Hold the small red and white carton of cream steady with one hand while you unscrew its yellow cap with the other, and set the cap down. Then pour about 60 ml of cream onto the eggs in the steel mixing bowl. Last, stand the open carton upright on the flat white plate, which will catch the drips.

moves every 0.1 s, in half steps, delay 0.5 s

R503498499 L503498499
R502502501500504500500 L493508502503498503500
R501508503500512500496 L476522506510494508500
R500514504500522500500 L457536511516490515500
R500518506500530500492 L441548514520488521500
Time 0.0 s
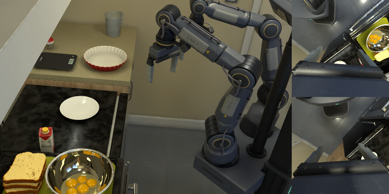C535 R564687603500600500427500431110e640646601 L529673532500600500428500431110e595644502

R500522506500534500500 L432554514523486524500
R499522508500536500496 L428556515525484525500
R498522506500536500500 L428554515527484523500
R497522507499536502497 L430554516527484523491
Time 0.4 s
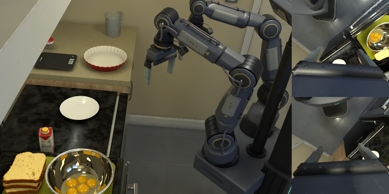C535 R564689603500600500424500436109e640646601 L525676533496600504430501429110e595644503

R500524506499534502500 L430554514525484523500
R499522508502536501496 L428556513525482523482
R497522507502536501500 L426556514526480521500
R497522507500536500496 L427554512526480521491
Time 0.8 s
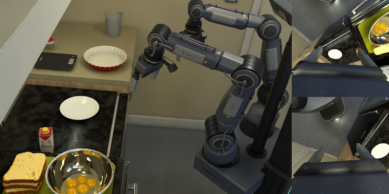C535 R563693605501600500410501457098e640646601 L510688536480596519437502422110e597644503

R499524508500536500500 L427554512524478520500
R500524506500536500496 L427556512524476520500
R500522506500536500500 L425558512520476521500
R499522508500536500496 L424560509518474520500
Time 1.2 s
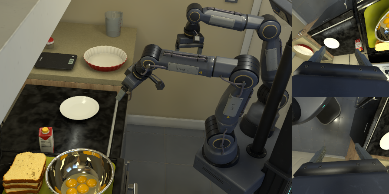C535 R562698606500600500402500481091e640646600 L495700539462587533446509416092e594644502

R499522508499536502500 L422562508516470519500
R498522506499536502496 L420562507512468520500
R500522506500534500500 L426558508508470518500
R500518506500528500500 L438552506504474517500
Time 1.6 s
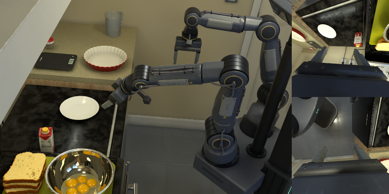C535 R561703608500600500400500504083e639647599 L481710542448576540457517411083e585645502

R500516506500526500496 L445546504501474515500
R500518506500530500500 L445552504495472518500e426522564
R499522508500534500497 L440558505491472518500e421532577
R499522508502536501500 L441564503488470519500
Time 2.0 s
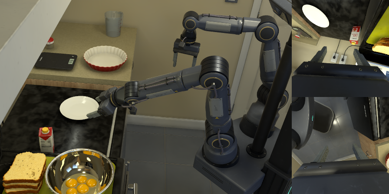C535 R560709609500600500406500534075e638647598 L462725543429562533475522406083e570648503

R498522506502536501496 L448566497485470518500
R498522506500534500500 L461566496481472516500
R500520506499532502496 L472564495479474515500
R502516507500526500500 L484552498480480514500
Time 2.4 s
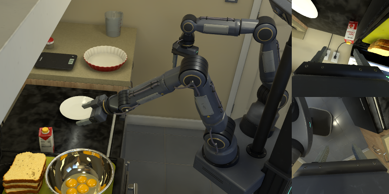C535 R559713611500600500415501553068e636647597 L449737544418554518492520402083e554652511

R501512503500520500500 L494540498483484511500
L501522498
hold
L503498499
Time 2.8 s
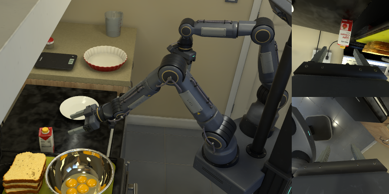C535 R558718612500600500432500573060e634648595 L438751543410544495510509401083e539662528

hold
hold
R504500501
L504496500
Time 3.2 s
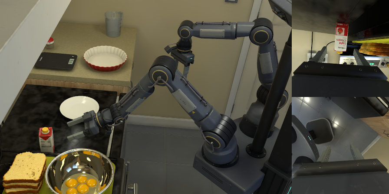C535 R557720613500600500441500581060e633649594 L437758543409538482519500402083e532671539

hold
L504496501
hold
hold
hold
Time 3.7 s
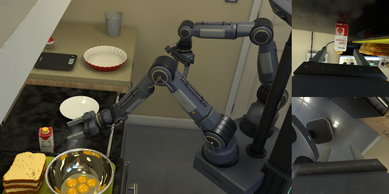C535 R558720613500600500441500581060e633649594 L437758543409538482519500402083e532671539

L489506496
L471514491499500502500
L449526487499502502500
L435536485
L427538483
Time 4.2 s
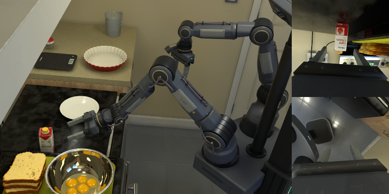C535 R558720613500600500441500581060e633649594 L437758543409538482519500402083e532671539

L427534483
L439524487
L450518489500502500491
L468510494
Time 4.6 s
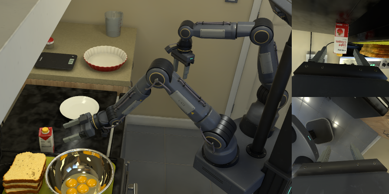C535 R558720613500600500441500581060e633649594 L431761542409537483519500402083e528675540

L482504495
L494502498
hold
hold
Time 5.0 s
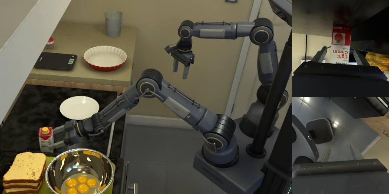C535 R558720613500600500441500581060e633649594 L415769538409537483518500402083e520688541

L502496501500500500477
hold
hold
hold
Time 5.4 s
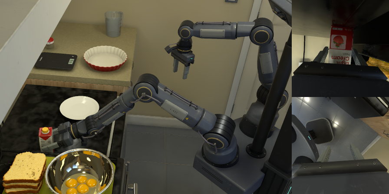C535 R558720613500600500441500581060e633649594 L410771537409537484518500402074e518692540

hold
L504496500500500500494
hold
hold
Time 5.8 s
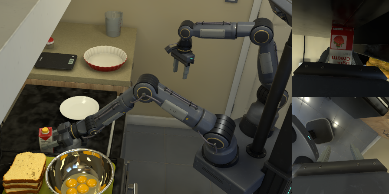C535 R558720613500600500441500581060e633649594 L410771537409537484517500402056e518692540

hold
hold
hold
hold
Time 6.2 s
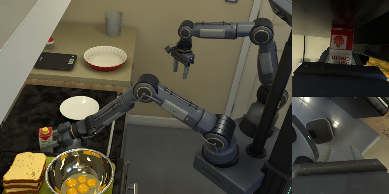C535 R558720613500600500441500581060e633649594 L410771537409537484517500402056e518692540

hold
R500498500500502500496 L506474500499500502506
R497500501 L514452508
R495502502500504500500 L536438525
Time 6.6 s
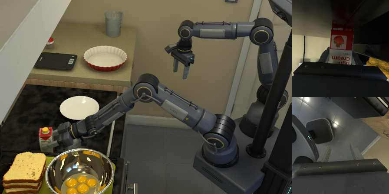C535 R558720613500600500441500581060e633649594 L410771537409537484517500402056e518692540

R493502502499504502496 L562446544500504500500
R489504502499506502500 L578462558500510500500
R486504503500508500500 L582480564502516501500
R479506505500508500500 L585492567502520501500
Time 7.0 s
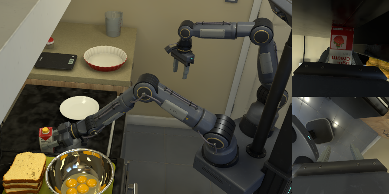C535 R558720613500600500441500581060e633649594 L410771537409538484517500402056e518691540

R476508506500508500500 L586496566500520500500e523468490
R476508506502510501500 L587496568500520500500
R474508505502512501497 L585496567499522502500
R472508506499512502500 L589496569499522502500
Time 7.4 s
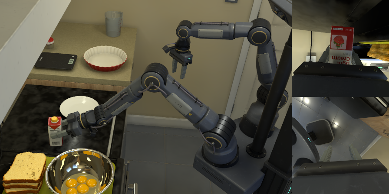C535 R555721614500600500444500583052e631650594 L421760545408537487514499401056e526679542

R472508506499512502500 L589496569500520500500
R472508506499512502500 L590496572500520500500
R473508504500510500500 L587496568500520500500
R474508507500510500500 L586498566500520500500
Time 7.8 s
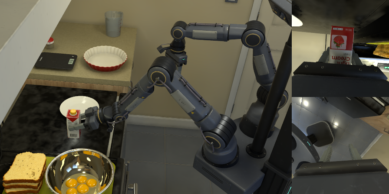C535 R550723615501600500449500586052e625653594 L439759559407538500500500400056e531671540

R474508507500512500500 L586496566502520501500
R472508506499512502500 L592496568501522503500
R472508506501512503500 L591496570499522502500
R474508505502510501500 L588498566500520500500
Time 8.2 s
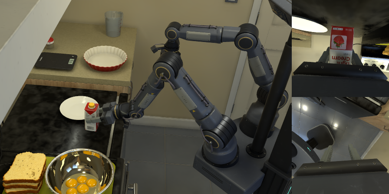C535 R544724616500600500456500590049e618657594 L455759571408537512487500401056e536667541

R475508503500510500500 L586496566500520500500
R477508504500510500500 L589496564500520500500
R481506505499508502500 L590496567500520500500
R483504504499508502500 L590496567500520500500
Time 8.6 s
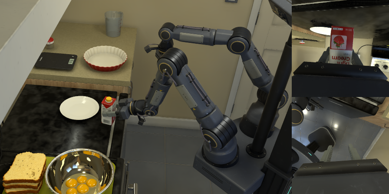C535 R538726617501600500464500593049e612662595 L473759585411537526472500404056e540664545

R486504503500506500500 L590496567500520500500
R489504502500506500500 L587496564500520500500e517506533
R491502501 L584496560502520501500
R495500502 L567498548502516501500
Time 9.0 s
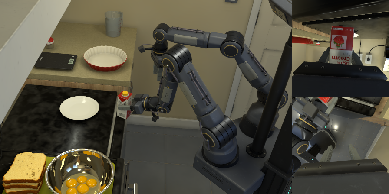C535 R531729618500600500472500596049e606667596 L493759601416537540457500410056e544663551

R497500501500502500500 L551498535500512500500
L526498516
L509496505
hold
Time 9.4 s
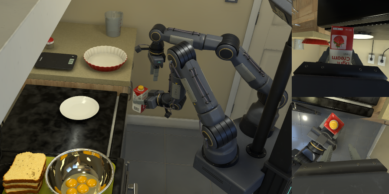C535 R527730619500600500477500597049e602671597 L512758615423537552444500417056e549663558

hold
hold
hold
R504498500 L503498499
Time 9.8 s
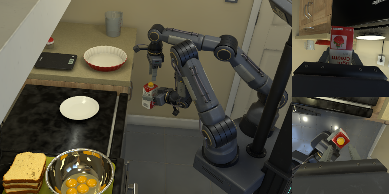C535 R526730619500600500478500598049e601672597 L522759622428537558437500422056e552664562

R506498500
hold
L503498499
R503498499
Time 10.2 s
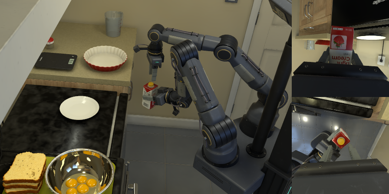C535 R526730619500600500478500598049e601672597 L522758623428538558437500422056e552664562

hold
R503502499502502501495
R500510500502506501500
R497524501499514502500
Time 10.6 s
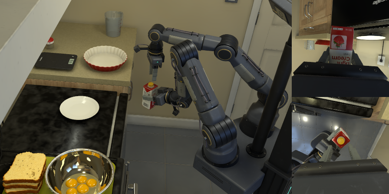C535 R526730619500600500478500598049e602672597 L522759622428538558437500422056e552664562

R497538501499520502500
R497544501500520500500
R498536499500514500500
R502526501500508500494
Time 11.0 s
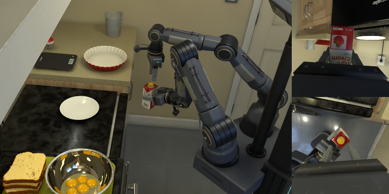C535 R526730619500600500479500598049e602672597 L522759622428538558437500422056e552664562

R503514499
R503506499
hold
R504498500500500500492
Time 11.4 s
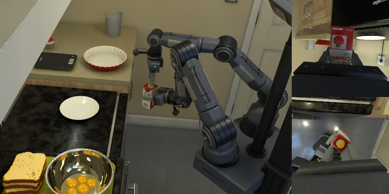C535 R525737620500600500490500600044e600673596 L522759622428538558437500422056e552664562

hold
R503498499500500500492
hold
R503498499499500502492
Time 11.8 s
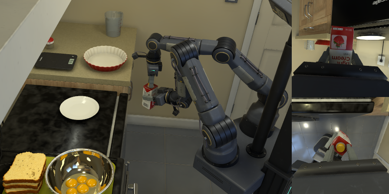C535 R525741620500600500494500600038e599674596 L522759622428538558437500422056e552664562

hold
R503498499500500500492
hold
hold
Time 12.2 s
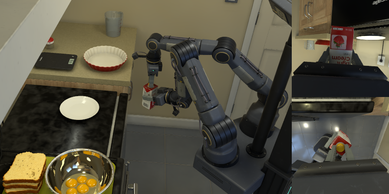C535 R525741620500600500494500600026e599674596 L522759622428537558437500422056e552664562

hold
R503498499499484502500
R503498499499466502500
R504498501500446500500
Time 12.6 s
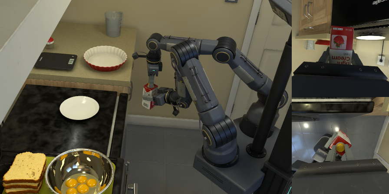C535 R525741620500600500494500600026e600674596 L522759622428537558437500422056e552664562

R502498501500426500500 L504498501499506502500
R503498499502406501500
R503498499502394501500
R503496499500390500500
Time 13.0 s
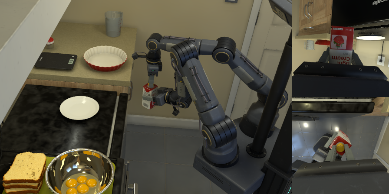C535 R525741620500600500491500600026e600674596 L522759622427537558438500422056e552664562

R502498501500388500500
R502496501500388500500
R502496501500388500500
R502496501501388503500
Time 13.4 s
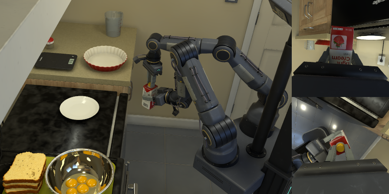C535 R525741620500600500444500583026e600673599 L522759623428537559437500422056e552664562

R502496501501388503500
R502498501500388500500
R500498500500390500500
R500496500499388502500
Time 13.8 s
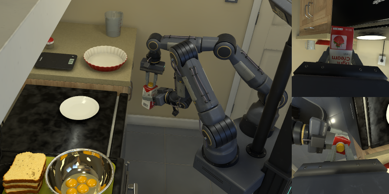C535 R525741620500600500401500517026e601673603 L522759622428537559437500423056e552664562

R501496498501390503500 L504496500
R501496498499386502500
R501496498499388502500
R501498498499386502500
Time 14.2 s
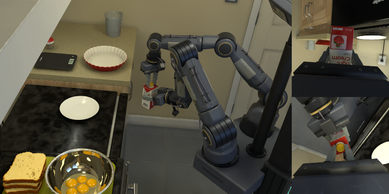C535 R525741620500600500420500441026e602673607 L522759622428537559437499423056e552664562

R501496498499390502500
R501496498500388500500
R501498498500390500500
R501498496499388502500
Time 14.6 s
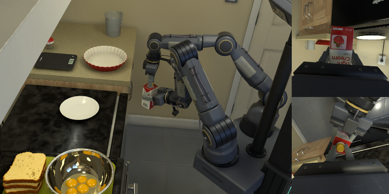C535 R525741620500600501488501401026e603674611 L522759622428537559437500423056e552664562

R501498496499386502500
R501496496500388500500
R501496496500388500500
R501498496498390499500
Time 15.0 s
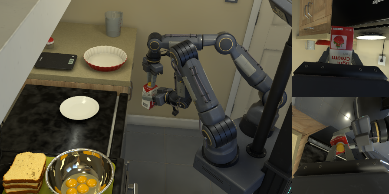C535 R525741620500600501564500423026e603675615 L522759622428537559437500423056e552664562

R503498497498394499500
R503498497500410500500
R503498497500434500500
R503496497500464500500
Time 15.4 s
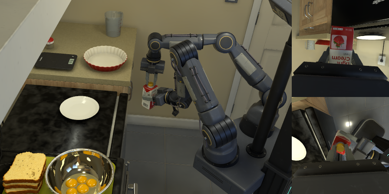C535 R525741620500600501600500494026e603676618 L522759622428537559437500423056e552664562

R503494499
R503494499
hold
hold
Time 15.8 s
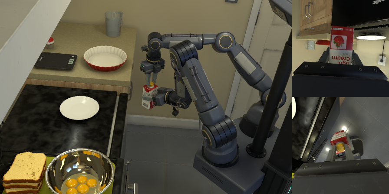C535 R525740620500600501577500564026e603678621 L522759622428537559436500423056e552664562

hold
R500478500
R490462503499500502500 L503496499502498501500
R459466506503494510500
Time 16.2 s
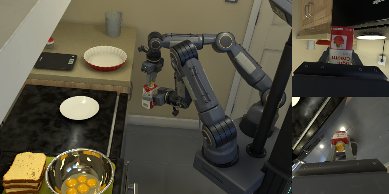C535 R525740620500600501566500575026e603678622 L522759622428537559436500423056e552664562

R428486509507490516500 L501496496
R412502511510484523500 L501492487500498500500
R410510510513482528500 L499488476500494500500
R412512511514480531500 L498484456500490500500
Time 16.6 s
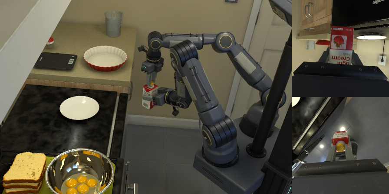C535 R525738620500600501566500575026e603678621 L522759623428537559436499423056e552664562

R410514510514480531500 L495482436500486500500
R414522512514480531500 L493482424500484500500
R419532509514480531500 L493484424500484500500
R430542509514482531500 L495486429500486500500
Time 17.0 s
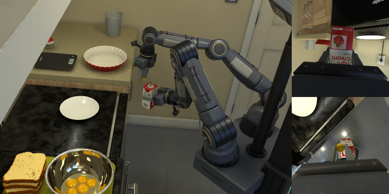C535 R511734621490599504560503580026e595686615 L522758622428537558437500422056e552664562

R443548508513482528500 L494488438500488500500
R457556507511482528500 L495488451502490501500
R464568505510480530500 L499490465502492501500
R475578503510484525500 L502494479
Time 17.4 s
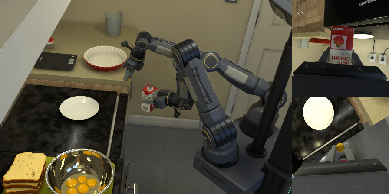C535 R495737623471595509549507587026e588699608 L521756612424537553443500418056e553660556

R484586502506490517500 L501496492499498502500
R487596499
R487602499
R489588502 L504498500
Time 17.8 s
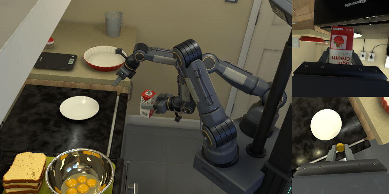C535 R480748625449585512534507594026e588701613 L519753596419537545452501412056e553657549

R493570502
R496542500
R500526500
R502510501
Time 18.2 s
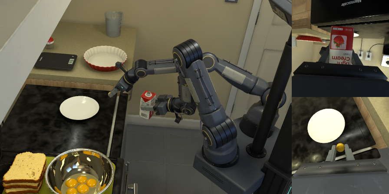C535 R475767625438578511525506597026e588705617 L518753594418537543454500411056e553656549

hold
hold
R502498501500500500500
hold
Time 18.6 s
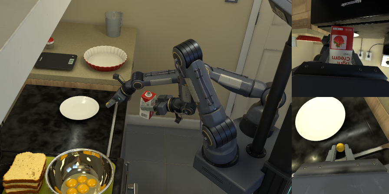C535 R472782626438578511525506597026e585718615 L518753594418537543454500411056e553656549

hold
hold
R504498500500500500516 L492484486
L480472469498498499500
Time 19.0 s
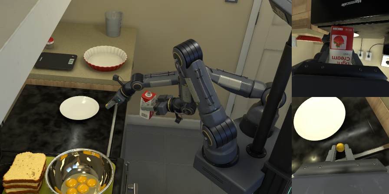C535 R472783626438577511525506597026e585719615 L519753594418537543454500411056e553657549

L465456448498490499500
L456444436500482500500
L452440430502478501500
R505496498 L451440427500478500500
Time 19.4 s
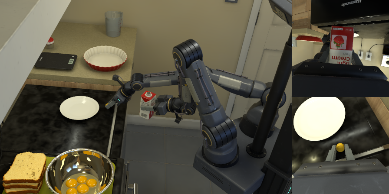C535 R472783626438577511525506597026e585719615 L518753594418537543454500411056e553657549

R514486497 L451442427500478500500
R525472497500500500518 L451442427499476502500
R543450495 L449444422499476502500
R556436489 L449452422500476500500
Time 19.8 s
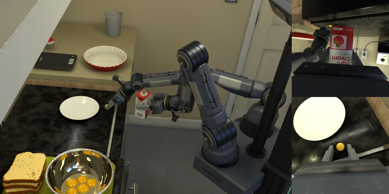C535 R472783626438578511525506597042e585719615 L511745584415538537460500408056e557650532

R562424490 L448460420502476501500
R564422490 L446466419501478503500
R564420490 L443474416499476502500
R563424488500498500500 L445482416500476500500
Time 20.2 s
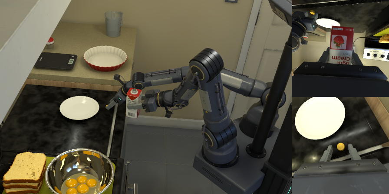C535 R473782625438578512525506597049e586713617 L501735571411538525473500404056e566647512

R560424489 L445488416508478501500
R555430491 L448492420516480502500
R544444491 L449496422525478503500
R530464495 L449498427528478505500
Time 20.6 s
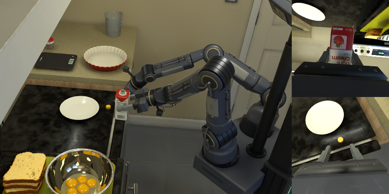C535 R486766624438577512525506597060e595690620 L488725552408538507492500400056e573647501

R516482498 L449500427532480506500
L453500428531480508500
R503498499 L453500428531480508500
L451500427531480510500
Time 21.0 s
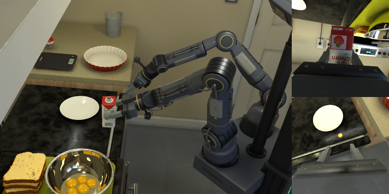C535 R498751622437577511525506597060e606674621 L475723534408538495508506401056e574647501

L448498428531486510500
L450498429530492512500
L461498440526496510500
L474498458519498507500
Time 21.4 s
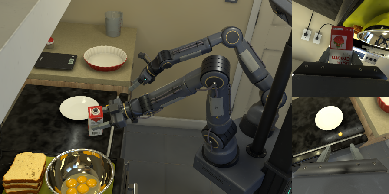C535 R502747621438577511524506597060e610670621 L464723519407536488523528407056e570647504

L488496482509500504500
L498496495
hold
hold
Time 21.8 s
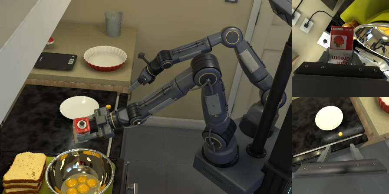C535 R502746621438577511524506597060e610670621 L452724504407533486529549418056e563649508

hold
hold
L504496501
L506496502
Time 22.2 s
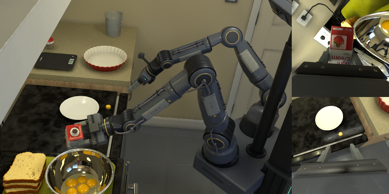C535 R502746621438577511524506597060e610670621 L448724498406531489528557423056e559650508

hold
hold
hold
L502494501511500504500
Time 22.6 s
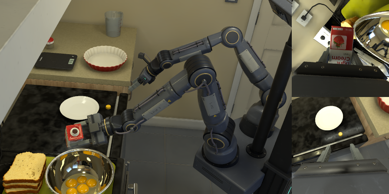C535 R502746621438577511524506597060e610670621 L448724498406531489528557423056e559650508

L504494501521502508500
L504494501528502511500
L504494501532500512500
L504496501535500514500
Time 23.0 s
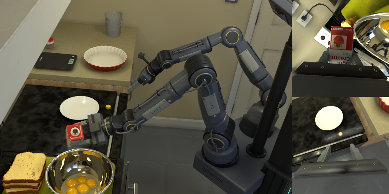C535 R502746621438577511524506597060e610670621 L448724498406531489528557423056e560650508

L504498500535500514500
L505500498535500514500
L505502498535500514500
L505502498537500514500
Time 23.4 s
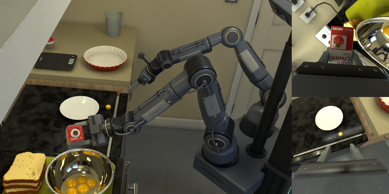C535 R502746621438577511524506597060e610670621 L448724498404528493525568431056e559651507

L503504497535500514500
L503502497535500514500
L505500498534500513500
L505498498526500510500
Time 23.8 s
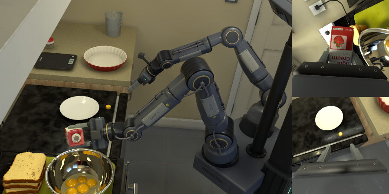C535 R502746621438577511524506597060e610670621 L449724498402520499518585450056e557652506

L504498500519500507500
hold
L502496501
hold
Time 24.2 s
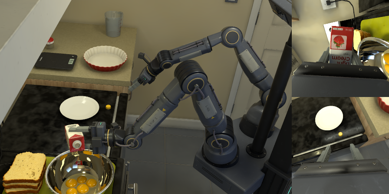C535 R502746621438577511524506597060e610670621 L449725498401510503509596475056e551655505

hold
hold
hold
hold
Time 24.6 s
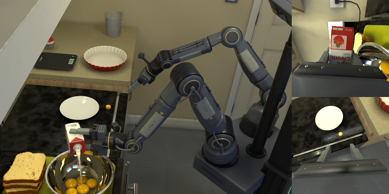C535 R502746621438577511524506597060e610670621 L449725498400504504504599489056e549657505

hold
hold
hold
hold
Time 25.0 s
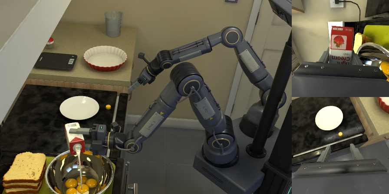C535 R502746621438577511524506597060e610670621 L449725498400504504504599489056e549657505

hold
hold
hold
hold
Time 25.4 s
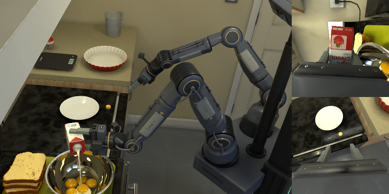C535 R502746621438577511524506597060e610670621 L449725498400504504504599489056e549657505

hold
hold
hold
hold
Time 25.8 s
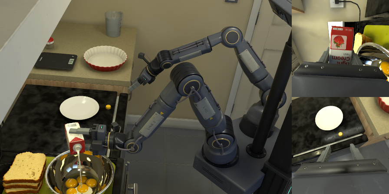C535 R502746621438577511524506597060e610670621 L449725498400504504504599489056e549657505

hold
hold
hold
hold
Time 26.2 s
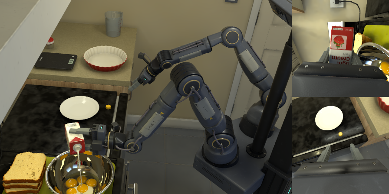C535 R502746621438577511524506597060e610670621 L449725498400504504504599489056e549657505

hold
hold
hold
hold
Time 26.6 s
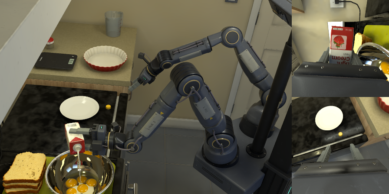C535 R502746621438577511524506597060e610670621 L449725498400504504504599489056e549657505

hold
hold
hold
hold
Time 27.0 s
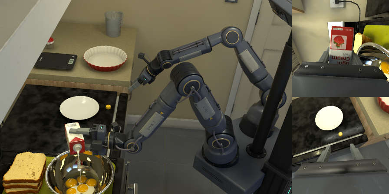C535 R502746621438577511524506597060e610670621 L449725498400504504504599489056e549657505

hold
hold
hold
hold
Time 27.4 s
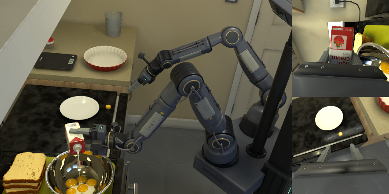C535 R502746621438577511524506597060e610670621 L449725498400504504504599489056e549657505

hold
hold
hold
hold
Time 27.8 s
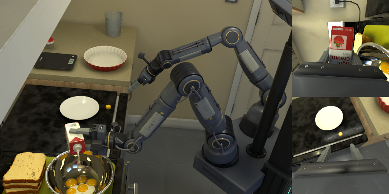C535 R502746621438577511524506597060e610670621 L449725498400504504504599489056e549657505

L504498500502500501500
hold
hold
hold
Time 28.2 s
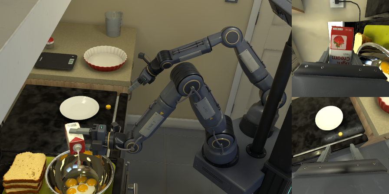C535 R502746621438577511524506597060e610670621 L449725498400504504504599489056e549657505

hold
hold
L504496501491500496500
L504496501479500494500
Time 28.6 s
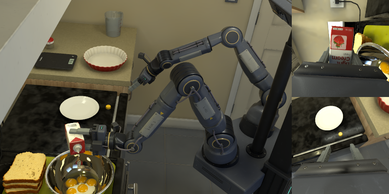C535 R502746621438577511524506597060e610670621 L449725498400504504504599490056e549657505

L504494500471500491500
L503492499469500490500
L502490501470500488500
L501490503470500488500
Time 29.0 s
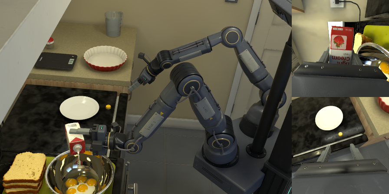C535 R502746621438577511524506597060e610670621 L449726498400504504504599490056e549657505

L502490505469500490500
L503490503469500490500
L503490503469500490500
L503490503472500489500
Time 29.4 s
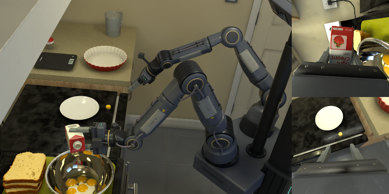C535 R502746621438577511524506597060e610670621 L449725498401511503510595471056e552654505

L503492503474500490500
L501494503477500493500
L502496501486500497500
hold
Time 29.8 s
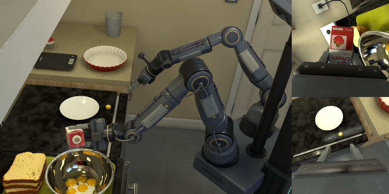C535 R502746621438577511524506597060e610670621 L449724498402520499517585451056e556652506

hold
hold
L502496518493498497500
L499496536482498495500
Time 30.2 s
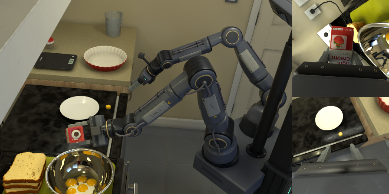C535 R502746621438577511524506597060e610670621 L449723499404526495523573435056e559651507

L497496557475500492500
L496498565469502490500
L495498573468510490500
L496500571469516490500
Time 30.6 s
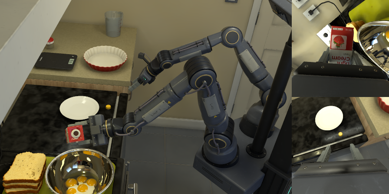C535 R502746621438577511524506597060e610670621 L449723499404526494523571434056e559651507

L497498568469520492500
L497498568471520493500
L497498569470522495500
L495496569470520495500
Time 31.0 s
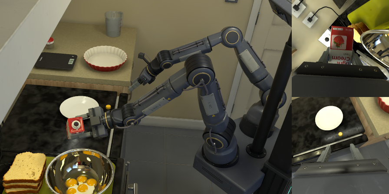C535 R502746621438577511524506597060e610670621 L447723509405530489527558423056e559650510

L495498569469520497500
L497496569468520498500
L497500568468520498500
L497502569470522499500
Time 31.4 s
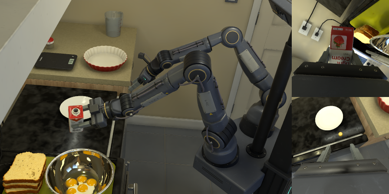C535 R502746621438577511524506597060e610670621 L446724524406535494519537409056e558650515

L493508583482526502500
L493514600491530501500
L491522610497532501500
L494528609500532500500
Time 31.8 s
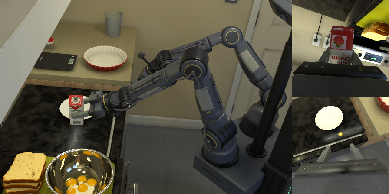C535 R502747621438577511524506597060e610670621 L444724538407537500506515401056e556650522

L495536606502534501500
L495542606502534501500
L496550599500534500500
L497554595500534500500
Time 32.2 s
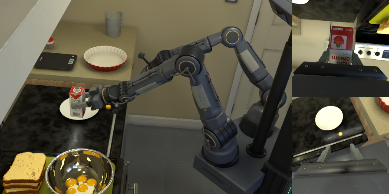C535 R502746621438577511524506597060e610670621 L442726556408537512488500401056e552653529

L498560594502534501500
L497562591502532501500
L497560585500524500500
L497556578500516500500
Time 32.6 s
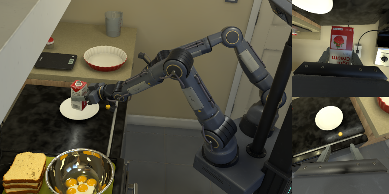C535 R502746621438577511524506597060e610670621 L440734579413537533464500407056e542659532

L500546566
L500530545
L502512522
hold
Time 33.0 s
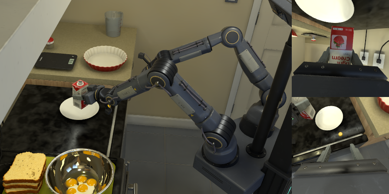C535 R502746621438577511524506597060e610670621 L439746597422537551445500416056e529672533

hold
hold
L495502507
L488510515
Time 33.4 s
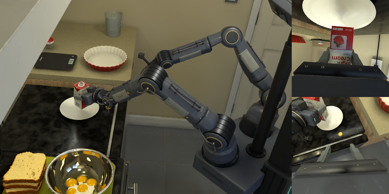C535 R502747621438577511524506597060e610670621 L438758613428537558437500422056e523682540

L481526521
L481538522
L487540516
L495532507
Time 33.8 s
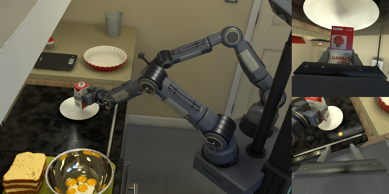C535 R502746621438577511524506597060e610670621 L438759614428537558438500422056e523682541

L502520501
L503510499
L503502499
hold
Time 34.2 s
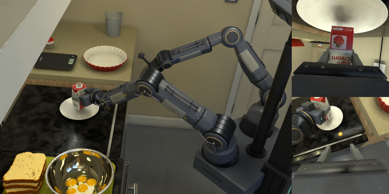C535 R502746621438577511524506597060e610670621 L435763617428538558437500422056e520689545

hold
L504500500501500498530
hold
hold
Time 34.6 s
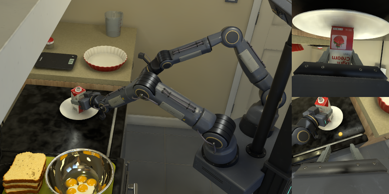C535 R502746621438577511524506597060e610670621 L433770619427537558438500422056e518694546

hold
hold
hold
hold
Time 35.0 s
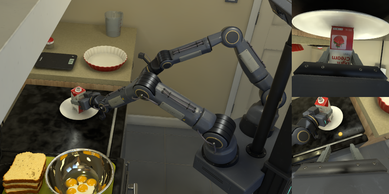C535 R502746621438577511524506597060e610670621 L433770618428537558438500422056e518694546

L502496501
L508492495499500502525
L521488485
L540476468
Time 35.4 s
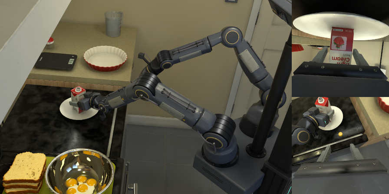C535 R502747621438577511524506597060e610670621 L433770618428538558438501422085e518694546

L559464454
L568452447
L569444445
L565436448
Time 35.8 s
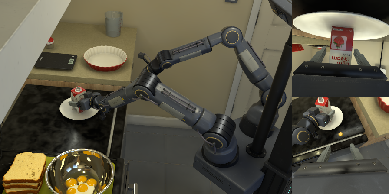C535 R502747621438577511524506597060e610670621 L433770618428538558438500422086e518694546

L559434454
L548440465
L535454475
L520472486
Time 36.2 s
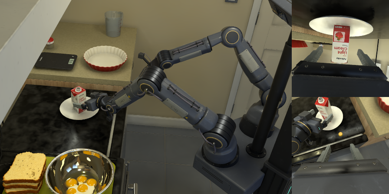C535 R502746621438577511524506597060e610670621 L444764610428537558438500422110e523682540

L509486493
hold
hold
hold
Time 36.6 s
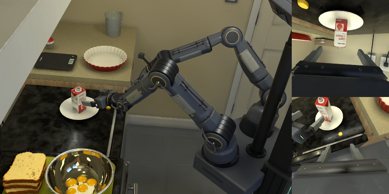C535 R502746621438577511524506597060e610670621 L455752601427537558438500422110e533668531

hold
hold
hold
hold
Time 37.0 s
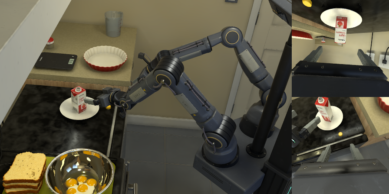C535 R502747621438577511524506597060e610670621 L458747598428538558438500422110e536665528

hold
hold
hold
hold
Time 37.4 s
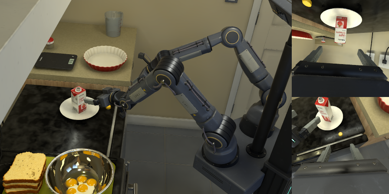C535 R502746621438577511524506597060e610670621 L458747598428537558438500422110e536665528

hold
hold
hold
hold
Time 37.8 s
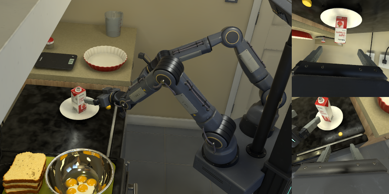C535 R502746621438577511524506597060e610670621 L458747598428537558438500422110e536665528

hold
hold
hold
hold
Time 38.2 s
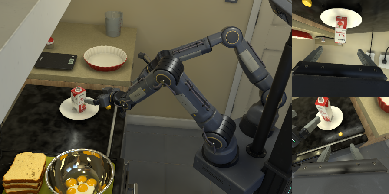C535 R502746621438577511524506597060e610670621 L458747598428537558438500422110e536665528

hold
hold
hold
hold
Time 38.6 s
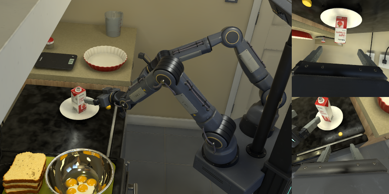C535 R502746621438577511524506597060e610670621 L458747598428537558438500422110e536665528

done
